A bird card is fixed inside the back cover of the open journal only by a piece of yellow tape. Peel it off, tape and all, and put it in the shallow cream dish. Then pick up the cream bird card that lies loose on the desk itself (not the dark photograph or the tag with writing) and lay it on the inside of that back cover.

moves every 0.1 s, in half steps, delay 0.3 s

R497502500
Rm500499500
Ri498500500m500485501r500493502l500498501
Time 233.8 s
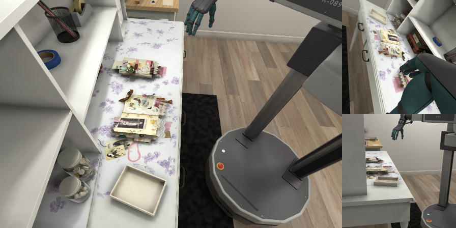C553 R535589432500600500426500433093t515490622i521603619m504605623r487605619l472601598e567540435

R497504500i496500500m500461494r500464501l501481507
Ri495500500m501442477r501442485l504457503
Rm502449466r503439464l509440482
Rm502470471r504461462l509452467
Rm501489484r503484472l507474470
Rm501497493l503492484
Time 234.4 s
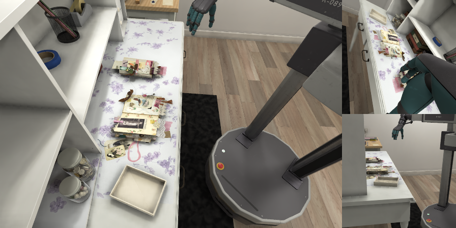C553 R535589432500600500426500433080t515490622i518603619m504566617r487571620l473582605e567540435

Rl502498495
R488506493500504500500t500504500i499497501r500499497l501500498
R475512480500508497500t500508500i499494502
R456522462500514497500t500510500i499491503
R437530447500520497500t500510499i500490502r500500499
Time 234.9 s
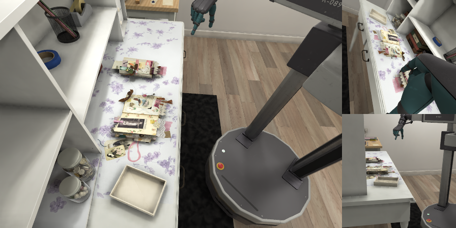C553 R535589432500600500426500433065t515490622i516603619m506536587r491532580l481532572e567540435

R428534437498524496500t500510496i500490497
R423536433498526496500t500511489i500490491
R423538433497526497500t500510487i500490486
R421538432498526499500t501510489i501491487
R421536432500526497500t501506494i501496493
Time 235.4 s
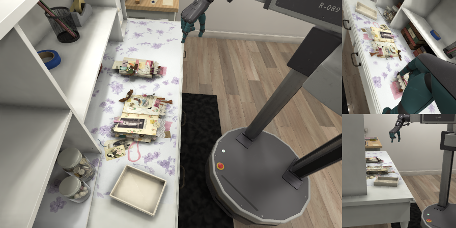C553 R522595421503600499416502445045t515504621i515590621m507536587r491531578l482532571e558544423

R421536432498526496500t500501499i500499500
R420536433498526499500t500507498i501493498m500499498r500499497l501500498
R420538431498526499500t500501499i500499498m499500500r500500499l501500500
R420538431498526496500t500505499i500497499m500500499r500500499l501500499
R420538431498528496500t500498500i500503500m500500501r500500501l500500501
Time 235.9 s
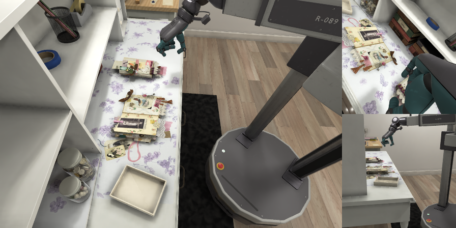C553 R502604402506600497406505467026t516517607i516579607m507536587r491531578l482532571e543551404

R421538432498528499500m500500501
R420538431498526499500
R422540435500524497500
R425544440500524497500
R435552453498520499500
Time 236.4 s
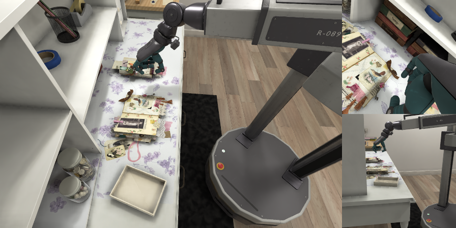C553 R481614383509599494401508491023t516519606i516578606m506536586r492531578l482532570e525559385

R448562469498512499500
R466562485500506500500
R478550495
R487532500
R493514502
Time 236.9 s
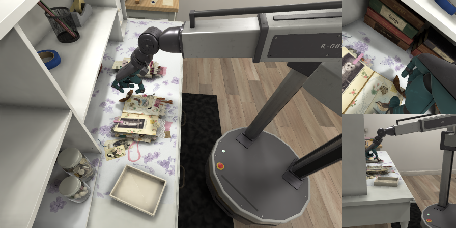C553 R464626369510599491401511509024t516518606i516578606m506536587r492531578l482532570e508570371

hold
hold
hold
R498504499
hold
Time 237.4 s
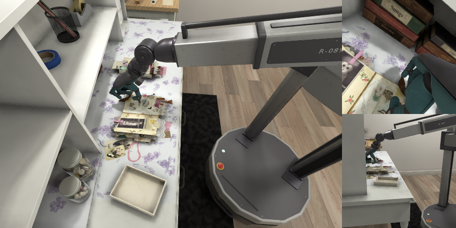C553 R461633369509599491401510510024t516518606i516578606m506536587r492531578l482532570e506576370

R496506499
hold
R497506500
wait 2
R501514498
R505526494
R505530494
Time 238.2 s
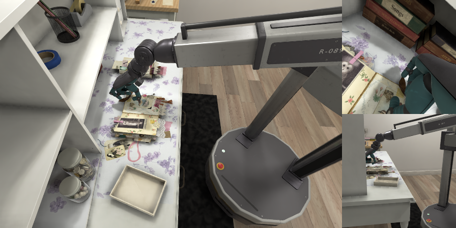C553 R461634369509599491401510510024t516518606i516578606m506536587r492531578l482532570e505576370

R504526495
hold
R498508499
hold
hold
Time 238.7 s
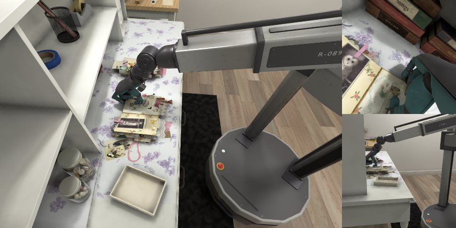C553 R462639367509599491401510510024t516518606i516578606m506536587r492531578l482532570e507580369

hold
R499506502
R499510502
R498514499
R498514499
R497504500
hold
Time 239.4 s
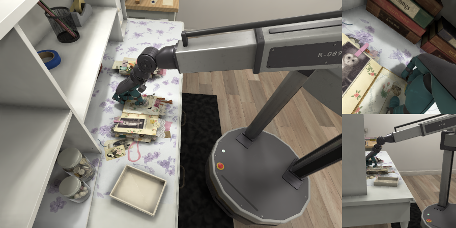C553 R462640367509599491401510510024t516518606i516578606m506536587r492531578l482532570e507581369

R497504500
hold
Rt501499500
hold
Rt501501500i500498500
Rt501505498i501494500
R498506499t501508498i501491500
Rt501510498i500494499
R497506500t500500501i500499499m500500499r500500499
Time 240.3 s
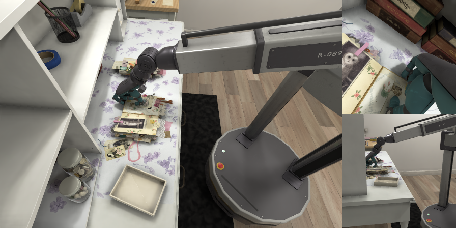C553 R462640367510599491401510510024t516518606i517578606m506536587r492531578l482532570e507582369

Rt500502500i501497498m500499497r500499497l501500498
Ri501496498m500498496r500499496l502499496
Rt500505498i501494498m500498496r500499496
Rt500507498i500494499m500498496r500499496l501499496
Rt500507497i500493498m501498496r500499496l501499496
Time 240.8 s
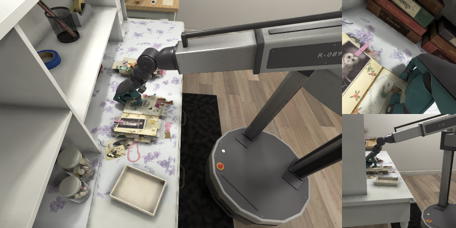C553 R462640367509599491401510510015t517523605i518572605m506535585r492531577l482532569e507582369

Rt501508497i501493498m501499496r500499496
Rt501510497i502492498m500499496r500499496l501500497
Rt501510496i502491497m500500497r500500496
Rt500511496l500501500
Ri501490496
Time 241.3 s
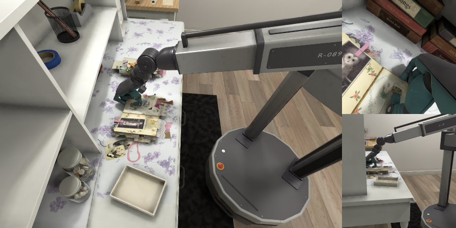C553 R462640367509599491401510510013t517523605i518570604m507533579r492529572l483530563e507582369

R498506499500500497500t500512495i501489496m500501500
Rt500513495
Rt501514495i502488496
Rt501510497i501491497
Rm500500499r500500498l501500500
R497504500500500497500t501511496i502489496
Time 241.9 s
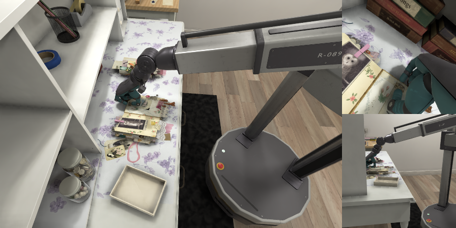C553 R462641367510599491401511511002t517531602i519563602m507533576r492529569l483531562e507582369

Rt501513494i502487494m500499498r500500497l501500499
Rm500499497r500500496l501500498
Rt501509496i502491496m500499496l501500497
R497506500500500497500t500506497i501493497m500500496r500500496
Rt500504498i501495498
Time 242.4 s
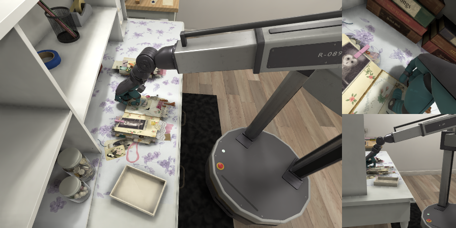C553 R462640367511599491401512510001t518532604i518562604m507533575r492529568l483531560e506581369

Rt500503498i501497499
Ri500498499m500500502r499500499l500500502
Rt499501499i500499500m500500503r499500501
R497506500500498497500t500501500m500500501l500500501
R496506499499498492500t500499500i501500500m500500498r500500499l501500499
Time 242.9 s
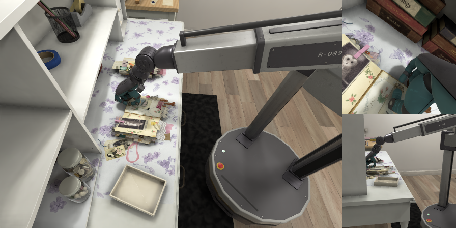C553 R462640367512599491401513511000t518532604i519562604m507533571r493529565l483531557e505581369

R496508499499500492500i500501500m500500498
R496510499499500492500t500499500
Rt500499500i499502501
Rt500497500i499503501
Rt499493500i499507501m500500502r500500502l500500502
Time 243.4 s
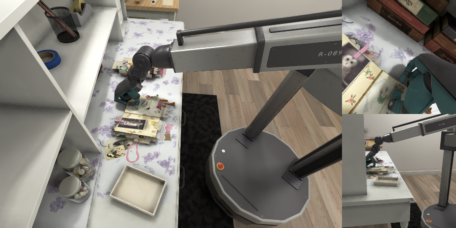C553 R462640367516598490402517510001t518531605i519562603m507533571r492529565l483531557e503581370

Rt499490502i499509501m500501508r500500503
Rt499493501i500504501m499503513r499501509l500500510
R497504500500500497500t500504500i500496500m499504513r499503511l499502512
R497506500501500493500t500505499i500496500
R497506500499500492500t501505499i500496500
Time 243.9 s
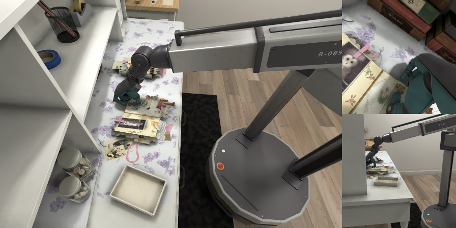C553 R462641367518598490402519510013t517523605i517570605m507533576r492529567l483531559e502581370

R496504502499500492500t501504500i501496500r500500501
R496504502499502489500i501496500m500500501
R496504502499502489500i500496500
R497504500499500492500t500503500i500495499
R497506500499500492500t500501500i500499500
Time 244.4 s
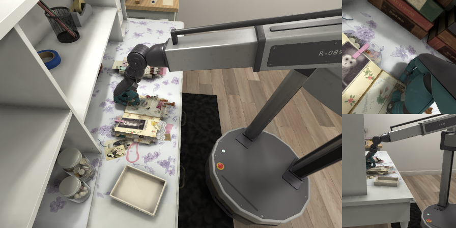C553 R462641367524596490404525510007t518529604i518565605m506536586r491532578l481533570e499581370

R497506500500500490500t500501499i500498499m500500499r500500499l501500500
R496506502500500490500t500504497i501496497m500498496r500499496l501499497
R497506500499500492500i501496498l502499496
R497504500t500505497i501495498m500498496r500499496
Rm500498496r500499496l502500496
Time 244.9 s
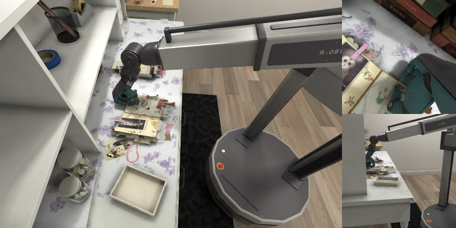C553 R462641367533594489406534510004t518530605i518562604m506536586r491531578l482532570e494580371

Rm500498496r500499496l501499496
Rm500499496r500499496l501499496
Rm501499496r500499496l501499496
Rm501499496r500499496l501500496
R497504495t500506496i501493497m500499496r500499496
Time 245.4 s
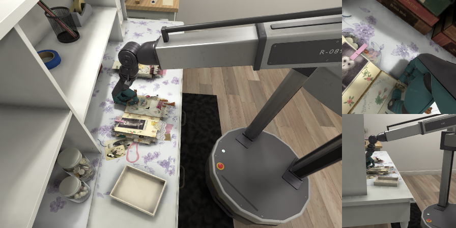C553 R462641368535593488407536510001t518531605i519562604m506533580r492530572l483531563e492580371

R497500485i501492497m500499496r500499496l500500498
R496496479m500500496r500500496l500500498
R496494479t500507496
R498492483
R500488490i502492496m500501498r500500497
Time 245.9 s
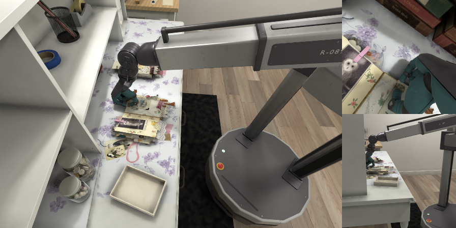C553 R462640365535593488407536510000t518531605i518562604m507532574r492528567l484530558e492579369

R502484494
R504482495t501504500i501492496
R505484497t501504501
R507486498
R507490498t501505500i502493496
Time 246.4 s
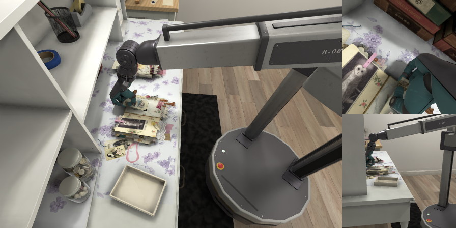C553 R462636362535593488407536510000t517536601i520558603m507533570r492528564l483531556e493576366

R508492499t501505499i502492495
R508492499
R508492499
R508492499
R508494499
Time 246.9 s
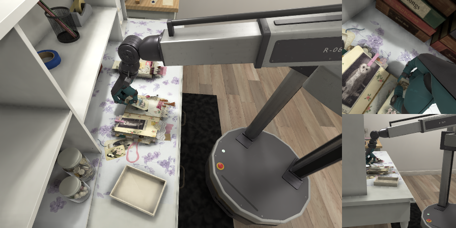C553 R465632361535593489407536510000t518538603i520557604m507533570r492528564l483531556e495572365

R506496499
hold
Rt501506498i500492495
hold
hold
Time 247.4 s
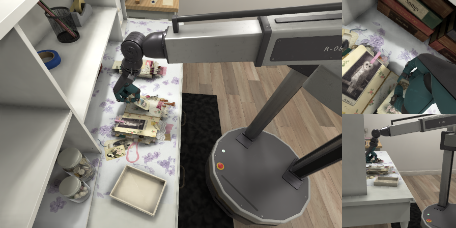C553 R467629361535593489407536510000t518538603i520555603m507533570r492528564l483531556e498569365

hold
R501486498
R507464498
R511446496
R510438490t501507497
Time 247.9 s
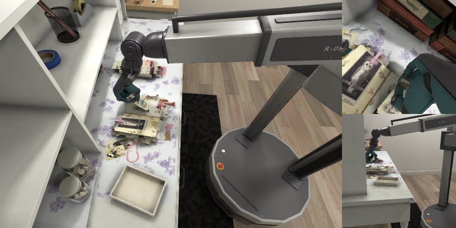C553 R467629361535593489407536510000t517539603i519555603m507533570r492528564l483531556e498569365

R515446466500502500500
R517460437502504501500
R516480413503508500500
R515498402503508500500t502508496i501495497
R515506394502508501500
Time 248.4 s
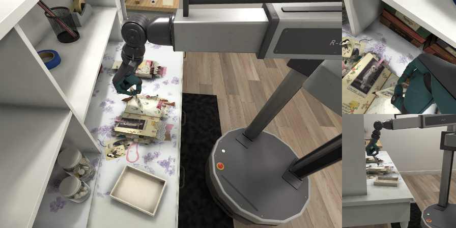C553 R471614356534593488407536511000t518539604i520553602m507533570r492528564l483531556e502557362

R515506394502508501500
R514504396502508501500
R514504396503508500500
R514504396504508501500
R514506396503508503500
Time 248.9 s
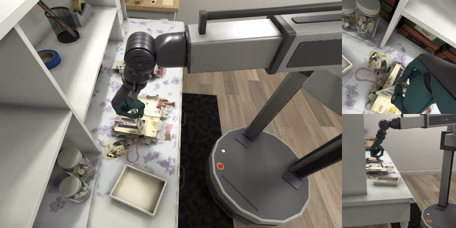C553 R476612328532594489408534519000t518540604i520553602m507533570r492528564l483531556e508554337

R515506394502508501500
R516504397502508501500
R514506396502508501500
R512512402502508501500
R509534428t502508495i501495498
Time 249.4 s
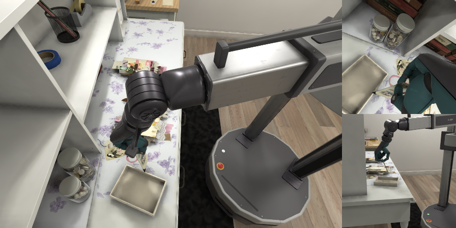C553 R481613299530595489409532527000t518540604i520553602m507533570r492528564l483531556e513555311

R505558455500502500500
R494568482500502497500
R482564501
R470558512498500496500
R464552512
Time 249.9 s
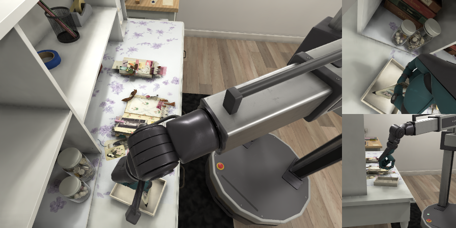C553 R484621280529595490410531532000t518540604i520553603m507533570r492528564l483531556e516560291

R470546509498500499500
R478538508498500499500t501507496i501491494
R488522506
R496510502500500500500t501505500i503490492
hold
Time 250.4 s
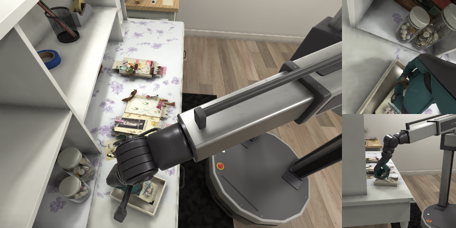C553 R477634282532594488412534532000t519541601i519557606m507533570r492528564l483531556e508572292

R497504500
Rt499505500i496488490
hold
Ri498495496
Rt500505498i500494496
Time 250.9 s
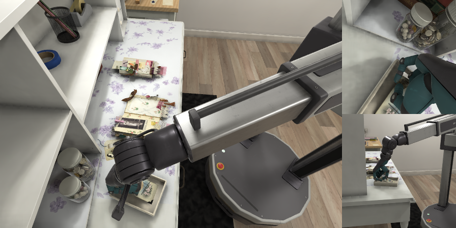C553 R476636282532594488412534532000t519542601i525553604m507533570r492528564l483531556e506574293

hold
Rt501500500i498498498m500500504r499501502l500500502
Rt500494502i498505500m499501511r499501505l500501508
Rt501491500i498512502m499502510r499502511l499501510
Rt500490502i498512502m499503511r500502507l499502512
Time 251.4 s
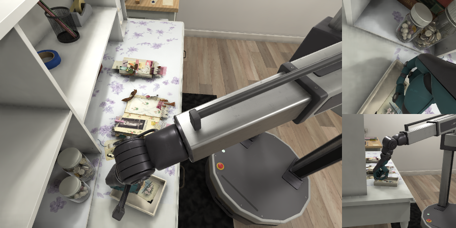C553 R476636282532594488412534532000t517543602i521552603m507533570r492528564l483531556e507574293

Rt500492503i498508502m500501504r500502505
Rt500495502m500501503r500501503l500500504
Rt500498500m500501503l500501502
Rr500500502
Rl501501501
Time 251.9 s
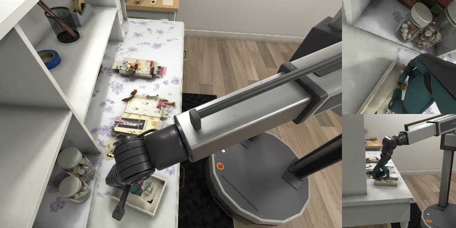C553 R476636282532594488412534532004t517531605i518565605m506535584r492531576l482532569e507574293

Rl501500501
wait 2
R497486500t500497500i500503500
R497468503500498500500t499493500i499507500
R496456515499492504500t499491502i499510500
R490454528498486509500t499490503i499511500
R485470544499478514500t498489505i498511505
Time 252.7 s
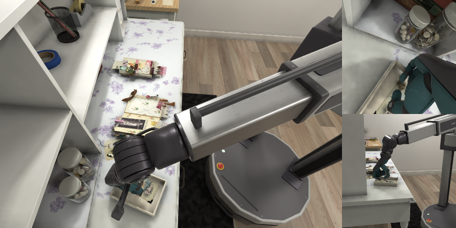C553 R476633282532594488411534532008t518529604i518567605m506536586r492531578l482532570e507573293

R482492552500474516500t498489508i498511510
R482500555499472517500t499488512i499511513
R481502556498472519500t500490512i500509511
R481504556498472519500t500494508
R481504556499472517500t500497504
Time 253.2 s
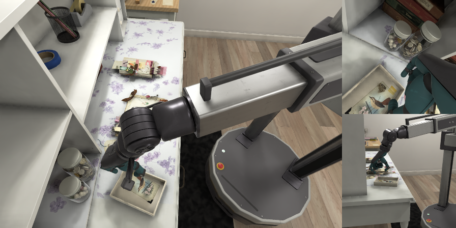C553 R473625293523597493404524515033t515512612i515584613m506536587r492531578l482532570e510566302

R482504555499474517500
R480506553499474517500
R476516550499476517500
R472528539499480514500
R475532518499488507500
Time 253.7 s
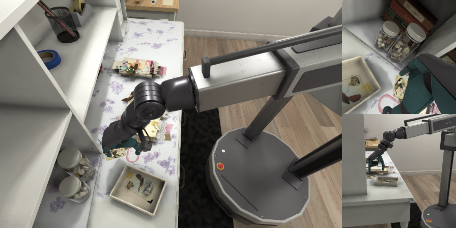C553 R468625308508600495401507489045t515504622i515591621m506536587r492531578l482532570e513569321

R480528502
R488520496
hold
hold
hold
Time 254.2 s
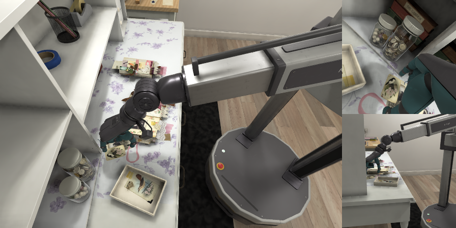C553 R462631314500600495403499477045t515504622i515591622m506536587r492531578l482532570e510575330

R497504500t501510500i506489501
hold
Ri504491501
Rt501504500
hold
hold
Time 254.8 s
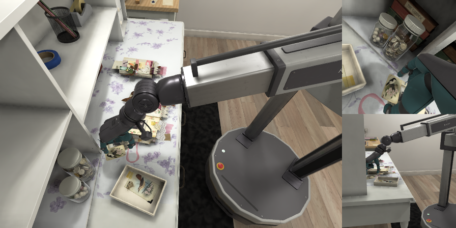C553 R462631314500600495403499477034t516511622i520583622m506536587r492531578l482532570e510576330

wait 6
R496502502
hold
R499504502
hold
R497506500
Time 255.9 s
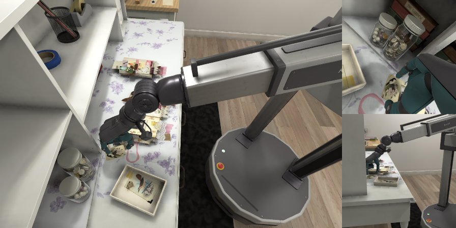C553 R461631314500600495403499477029t517515622i521580623m506536587r492531578l482532570e509576330

R493516497500498500500
R489526494
R489528494
R489524494
R493516497
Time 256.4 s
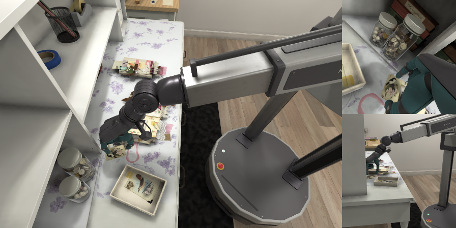C553 R461632314500600495403499476029t517515622i521580623m506536587r492531578l482532570e509577330

hold
hold
hold
R497506500498500499500
R497510500
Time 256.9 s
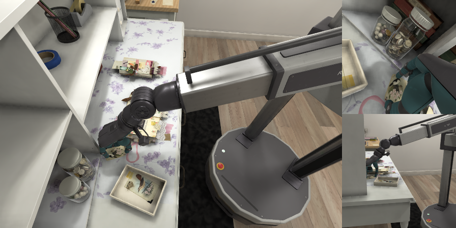C553 R460637313500600495403499476029t517515622i521580623m506536587r492531578l482532570e507581329

R497514500
R497504500t500501500
Rt499504499
hold
Rt499500500
Rt500497500
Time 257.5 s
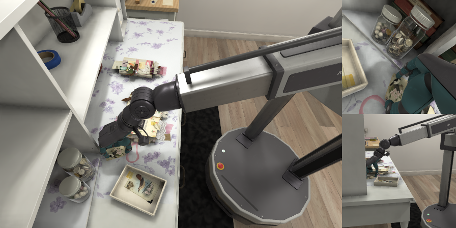C553 R460637313501600494403499476028t517515622i521580623m506536587r492531578l482532570e507581329

hold
hold
R497504500500500497500
R494506501501500496500
R494506501501500496500
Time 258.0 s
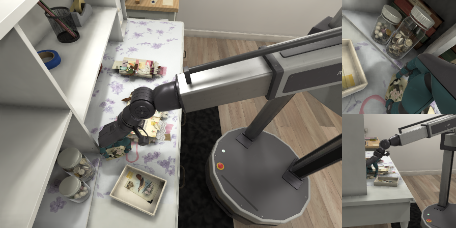C553 R459637313500600494403499476028t516516622i521580623m506536587r492531578l482532570e507581330

hold
hold
R498506499501500498500
hold
R497506500
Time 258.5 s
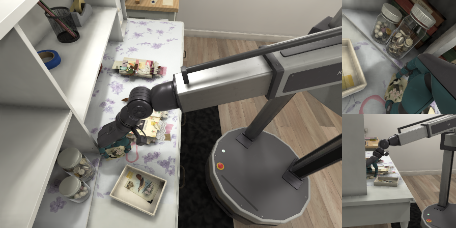C553 R459637313503600495403501476028t516515622i521580623m506536587r492531578l482532570e505581329

hold
R497506500500500497500
hold
hold
Rt501506501i500492500
Rt502512501i500491500
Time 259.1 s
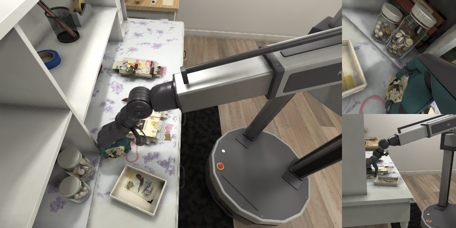C553 R459637313504600495403502476028t516515622i521580623m506536587r492531578l482532570e505581329

hold
Rt501511500
Rt501514498
Rt501516496
Rt501514495
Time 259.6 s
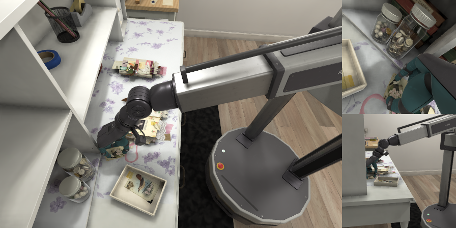C553 R459637313504600495403503476017t517522623i521572623m506536587r492531578l482532570e505581329

Rt501505498
Rt500497501
Rt500494502
Rt500495501
hold
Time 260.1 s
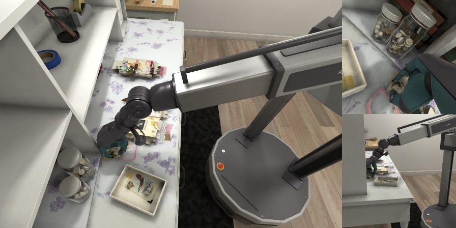C553 R459637313504600495403503476006t518533620i521573623m506536587r492531578l482532570e505581329

hold
R500508500502500501500
R500508500500500503500
hold
hold
Rt500504501i500496500
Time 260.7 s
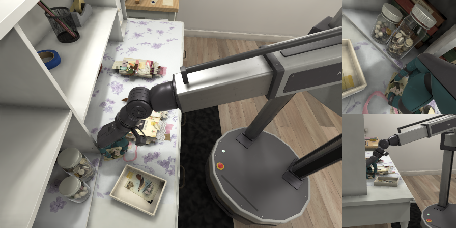C553 R459637313503600495403502476010t518529622i521572623m506536587r492531578l482532570e505581329

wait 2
Rt500503500
hold
Rt500502500
Rt500501500
hold
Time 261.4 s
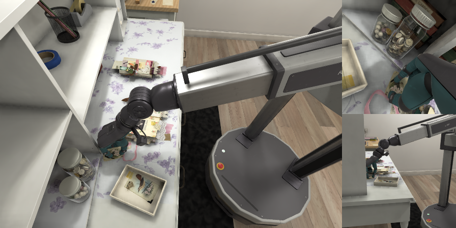C553 R459637313503600495403502476004t518533622i521568623m506536587r492531578l482532570e505581329

hold
Rt499493500i500511500
hold
Ri500512500
Ri500509500
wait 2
Rt499495501
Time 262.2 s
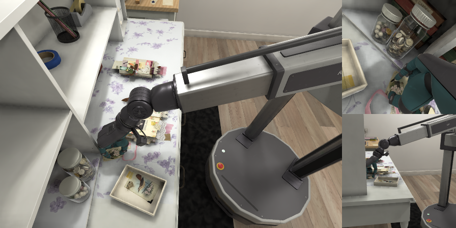C553 R459637313503600495403501476010t518531621i521575623m506536587r492531578l482532570e505581329

Rt498493502
Rt498490502
Rt497489502
Rt497490501
hold
Rt498496501
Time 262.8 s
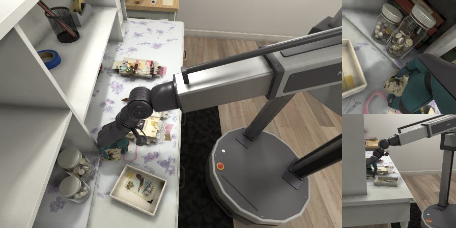C553 R459637313503600495403501476019t517525622i521582623m506536587r492531578l482532570e505581329

Rt499501500
Rt499505500
R497504500499504502500t500509498
R496500499500510503500t500513497
R495500496500516503500
R495502493500522503500
R495504493500524503500
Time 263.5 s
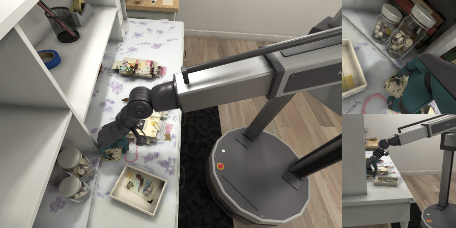C553 R459637313503600495403501477019t515525622i521582623m506536587r492531578l482532570e506581329

R495504493500522503500
R494504495500516503500
R494504498502510501500
hold
hold
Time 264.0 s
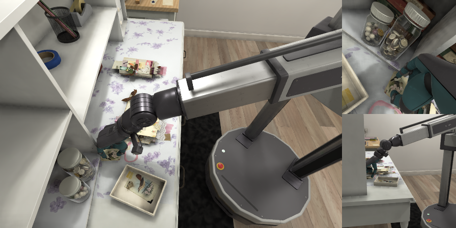C553 R458637311499600494400499496009t516535620i521582623m506536587r492531578l482532570e508581323

Rt501496501
Rt501492502
Rt502491502
hold
Rt501496501
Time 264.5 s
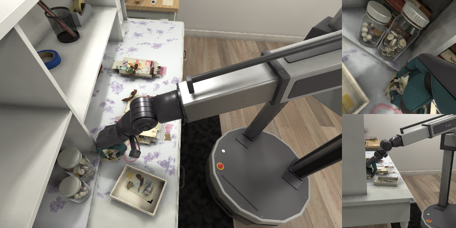C553 R458637311498600495400498500011t516533620i521582623m506536587r492531578l482532570e508581322

hold
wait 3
R500506500
R498510499
R498512499
R497504500
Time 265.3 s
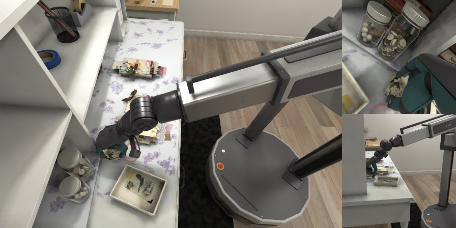C553 R458637311498600495400498500020t518524622i521582623m506536587r492531578l482532570e508581322

hold
hold
hold
hold
hold
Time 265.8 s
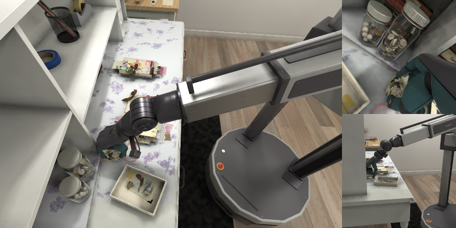C553 R458637311498600495400498500020t517525622i521582623m506536587r492531578l482532570e508582322

R497504500500500497500
R497506500
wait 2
Rt500499500i500491500
Rt501511500
Ri500493500
hold
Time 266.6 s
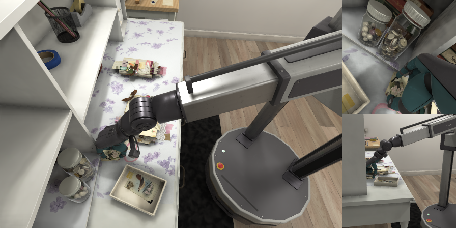C553 R458637311499600495400499500019t518525622i521582623m506536587r492531578l482532570e507581322

hold
hold
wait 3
R494506501499500494500
R494508501499500492500
R494506501499500494500t501505499
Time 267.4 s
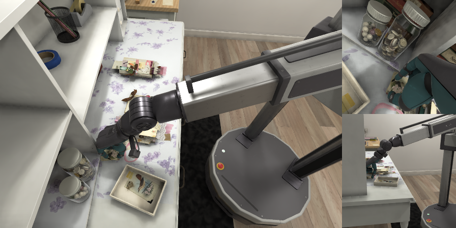C553 R458637311499600495400499500009t518532623i521574623m506536587r492531578l482532570e507581322

hold
R497506500t501506499
Rt501507499
Rt500502499i500494500
Rt500511498
Rt500516496
Rt500524493
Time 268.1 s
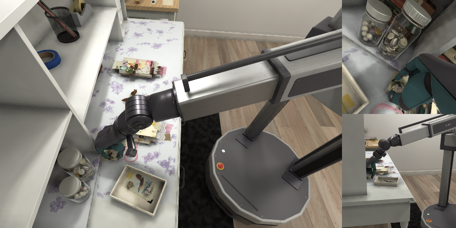C553 R458637311504600494400504500007t519533623i521574623m506536587r492531578l482532570e505580322

Rt500518494
Rt500502499
Rt499495501
Rt499493502
hold
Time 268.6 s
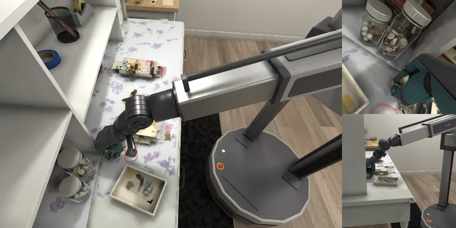C553 R458637311504600494400504500000t519547621i521570623m506536587r492531578l482532570e505581322

hold
hold
R499504502t500499500
R500502500501500498500
hold
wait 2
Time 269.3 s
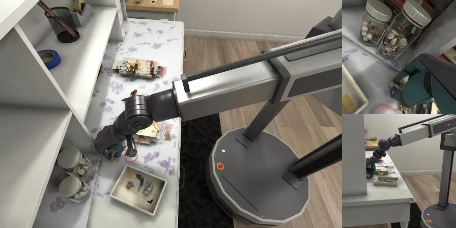C553 R458637311503600494400503500000t519540622i521569623m506536587r492531578l482532570e505581322

Rt503513494i501493499
hold
Rt502511495i500493499
Ri500493499
hold
hold
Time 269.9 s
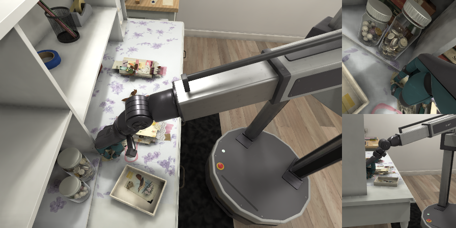C553 R458637311504600495400504500000t521547619i522566623m506536587r492531578l482532570e505580322

Ri499492499
Ri499491498
Ri499490498
hold
hold
R497494500
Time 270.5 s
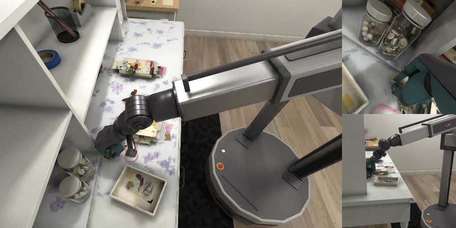C553 R458637311504600495400504500000t521548618i522564623m506536587r492531578l482532570e505580322

R499484502
R506468502
R513456500
R514460501
R512470502
R504484501
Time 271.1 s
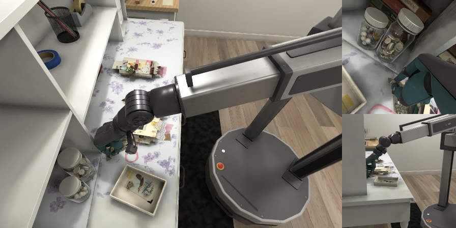C553 R459631311504600495400504500000t521548618i522563623m506536587r492531578l482532570e506576322

hold
hold
hold
R503490512
R509474527
R516468554499504502500
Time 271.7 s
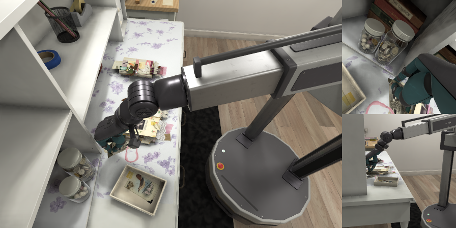C553 R461625311504600495400504500000t521548618i522563623m506536587r492531578l482532570e509570322

R523474577499506502500
R527488594499510502500
R528500599499512502500
R530504601499512502500
R530504603499512502500
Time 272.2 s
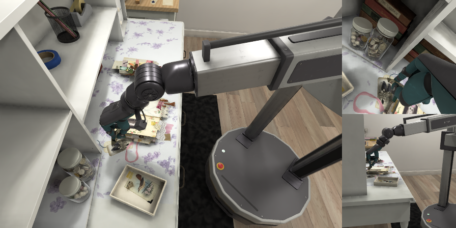C553 R465618322503600494400503503000t521548618i522563623m506536587r492531578l482532570e514564331

R528504602499514502500
R528508599499514502500
R525522584502510501500
R519540566502508501500
R511554537
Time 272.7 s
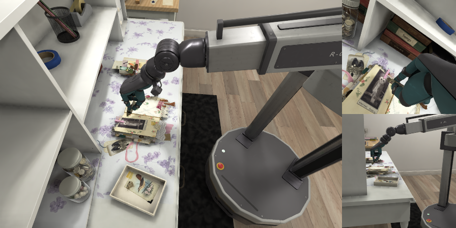C553 R473618350500600492401501514000t521548618i522563623m506536587r492531578l482532570e524564353

R506560512
R506550499
R508536496
R511526496
R510522498
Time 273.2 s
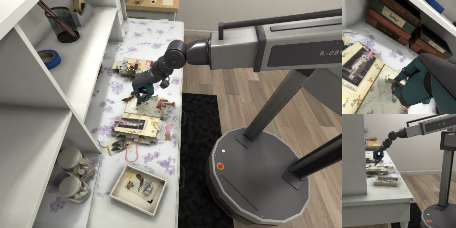C553 R478628364498600492402500520000t521548618i522563623m506536587r492531578l482532570e529573363

hold
hold
R497504500
hold
hold
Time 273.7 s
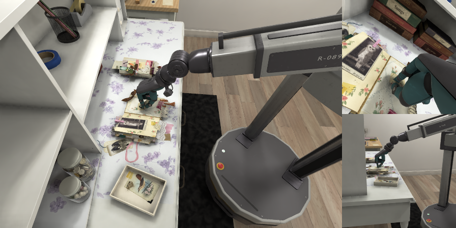C553 R481634364498600492402500520000t521548618i522563623m506536587r492531578l482532570e531578362

R498508499
R498512499498502499500
R497514500
R497512500501500498500
R497504500501500498500
Ri499492498
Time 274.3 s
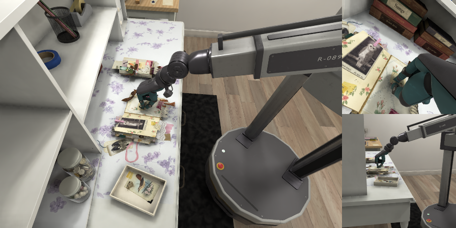C553 R481635363498600492402500521000t521548618i522563623m506536587r492531578l482532570e531579362

R497504500
Ri499493498
hold
hold
Rt498483504i499507500
Rt497473504
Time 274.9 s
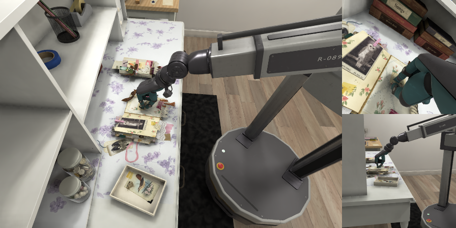C553 R481635363498600492402500521000t521548618i522562623m506536587r492531578l482532570e531579362

Ri499508500
Rt497479501i500511501
Rt497485500
Rt496486500i500506500
Rt496490500
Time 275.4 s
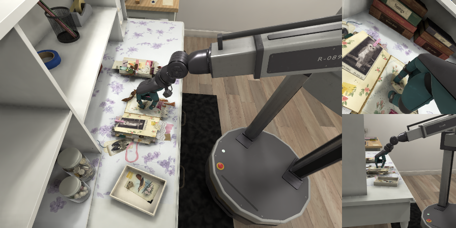C553 R481635364498600492402500521009t518528622i521569623m506536587r492531578l482532570e531579362

Rt495494501
hold
hold
hold
R499494502
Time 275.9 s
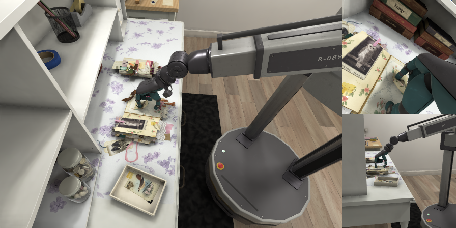C553 R481635363499600492402500521029t514513622i521577623m506536587r492531578l482532570e531578362

R499482502
R498476499t498498500
R498478499t499499500
R497488500
hold
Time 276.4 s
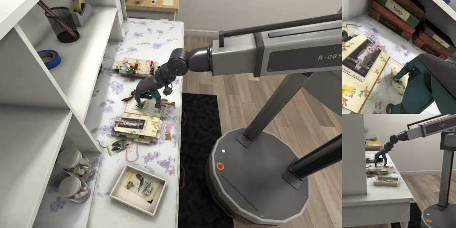C553 R481632364499600492402500521031t511510622i521578623m506536587r492531578l482532570e531576362

hold
hold
R503504505499500494500
R511502512498500490500
R517502517497500485500
R519504518497498482500
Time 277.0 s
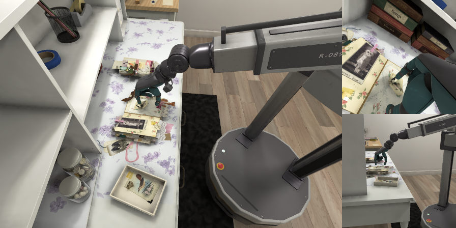C553 R481629364499600492402501521032t511510623i521578623m506536587r492531578l482532570e531574362

R513508513497498488500
R504514508498500493500
R499516504
R493514502
R493512499
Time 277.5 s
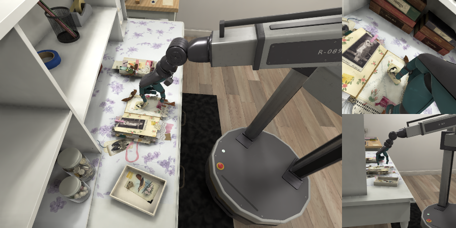C553 R486630367511599489403513520032t511510623i521578623m506536587r492531578l482532570e530572366

R493512499
hold
hold
hold
R490494500502500501500
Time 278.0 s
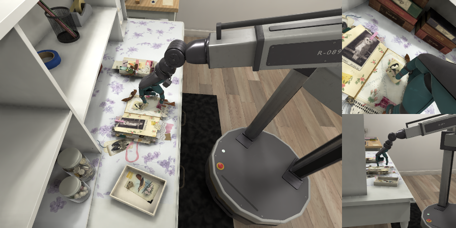C553 R485633368511599489403513520032t511510623i521577623m506536587r492531578l482532570e529574367

R480484499502500504500
R463490498502500510500
R450502498504500514500
R450508498504500514500
R460508499503500512500
R477506500
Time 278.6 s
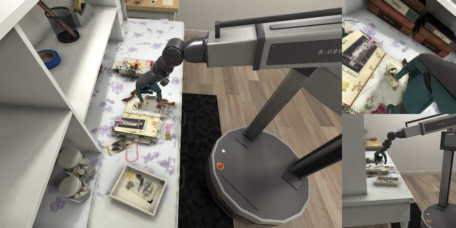C553 R481630368507599490403509520032t511510623i521577623m506536587r492531578l482532570e527572366

R492504501
hold
hold
Rt503503500i501494500
Rt506514500
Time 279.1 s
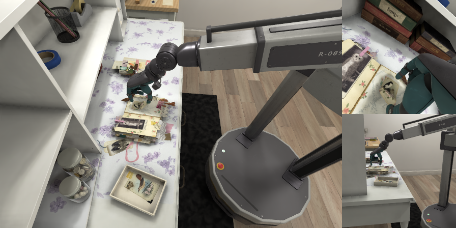C553 R473631367499600493402501520032t511510623i521578623m506536587r492531578l482532570e522575366

Rt506516500i500495500
hold
Rt503507499
hold
hold
hold
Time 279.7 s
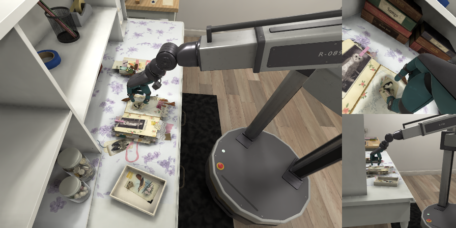C553 R473631367499600493402501520015t516524623i521572623m506536587r492531578l482532570e522575366

hold
R490508500499502502500
R484514500
R487516500
R492516501
R494516501
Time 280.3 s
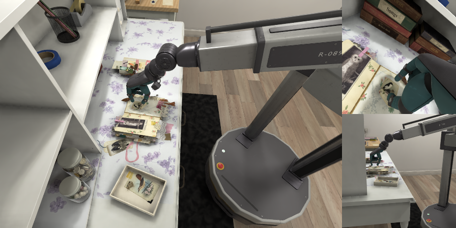C553 R472632367498600492402500521011t518527622i521571623m506536587r492531578l482532570e522576366

R497516500
R497512500
hold
hold
hold
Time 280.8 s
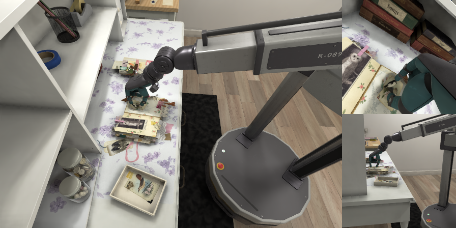C553 R470634367499600492402500521012t519527622i521573623m506536587r492531578l482532570e520578366

R497506500
R497508500
R497510500
R497512500
R499512502
R497504500t499500501
Rt497500502
R497504500t498500501
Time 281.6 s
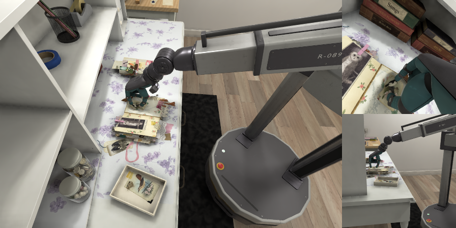C553 R470635368499600492402500521012t519527621i521572623m506536587r492531578l482532570e520579366

hold
hold
hold
R498498499t499500500
R498490499
R497478500
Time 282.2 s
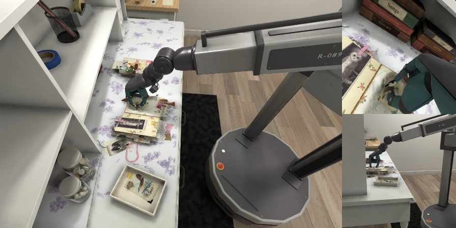C553 R470635368499600492402500521011t519528622i521572623m506536587r492531578l482532570e520579366

R499468502
R506454499
R514440496
R514460496
hold
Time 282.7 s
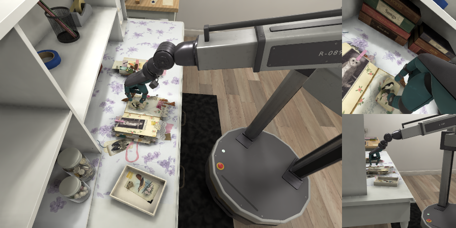C553 R470629368498600492402500521011t518528622i521572623m506536587r492531578l482532570e521575366

hold
R510492498t500494500i499507500
R522478495t497478499i494517499
R531468494t497478499i496517499
R535462492t498484498i496511498
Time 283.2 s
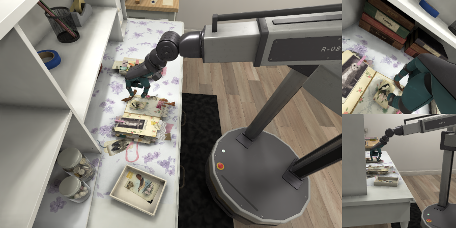C553 R473621367498600492402500521011t518527622i521572623m506536587r492531578l482532570e523567365

R537460492
R537460492
R535462492t499500500
R535462492t499500500
R529470493t500499500
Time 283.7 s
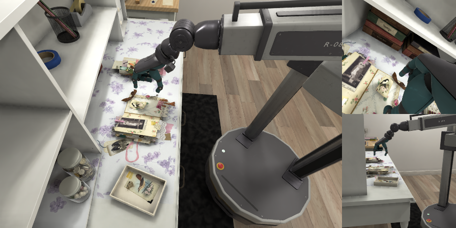C553 R483610365498600492402500521043t515505621i515589621m506536587r492531578l482532570e533559363

R522480495t501500500
R510490498
hold
hold
hold
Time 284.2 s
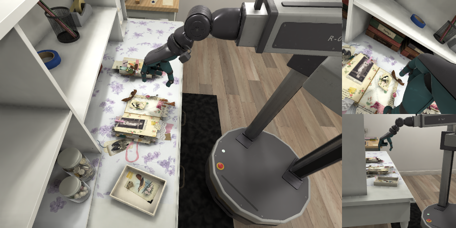C553 R491601363498600492402500521043t515505621i515590621m506536587r492531578l482532570e542551361

hold
hold
hold
hold
hold
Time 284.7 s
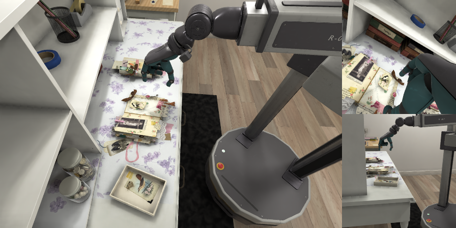C553 R491601363498600492402500521043t515505621i515590621m506536587r492531578l482532570e542550361

hold
hold
hold
hold
hold
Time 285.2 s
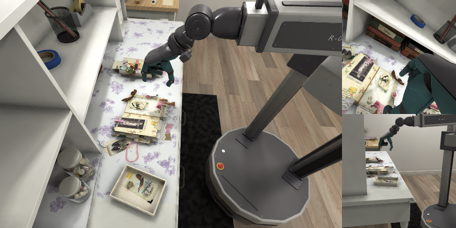C553 R491601363498600492402500521043t515505621i515590621m506536587r492531578l482532570e542550361

done
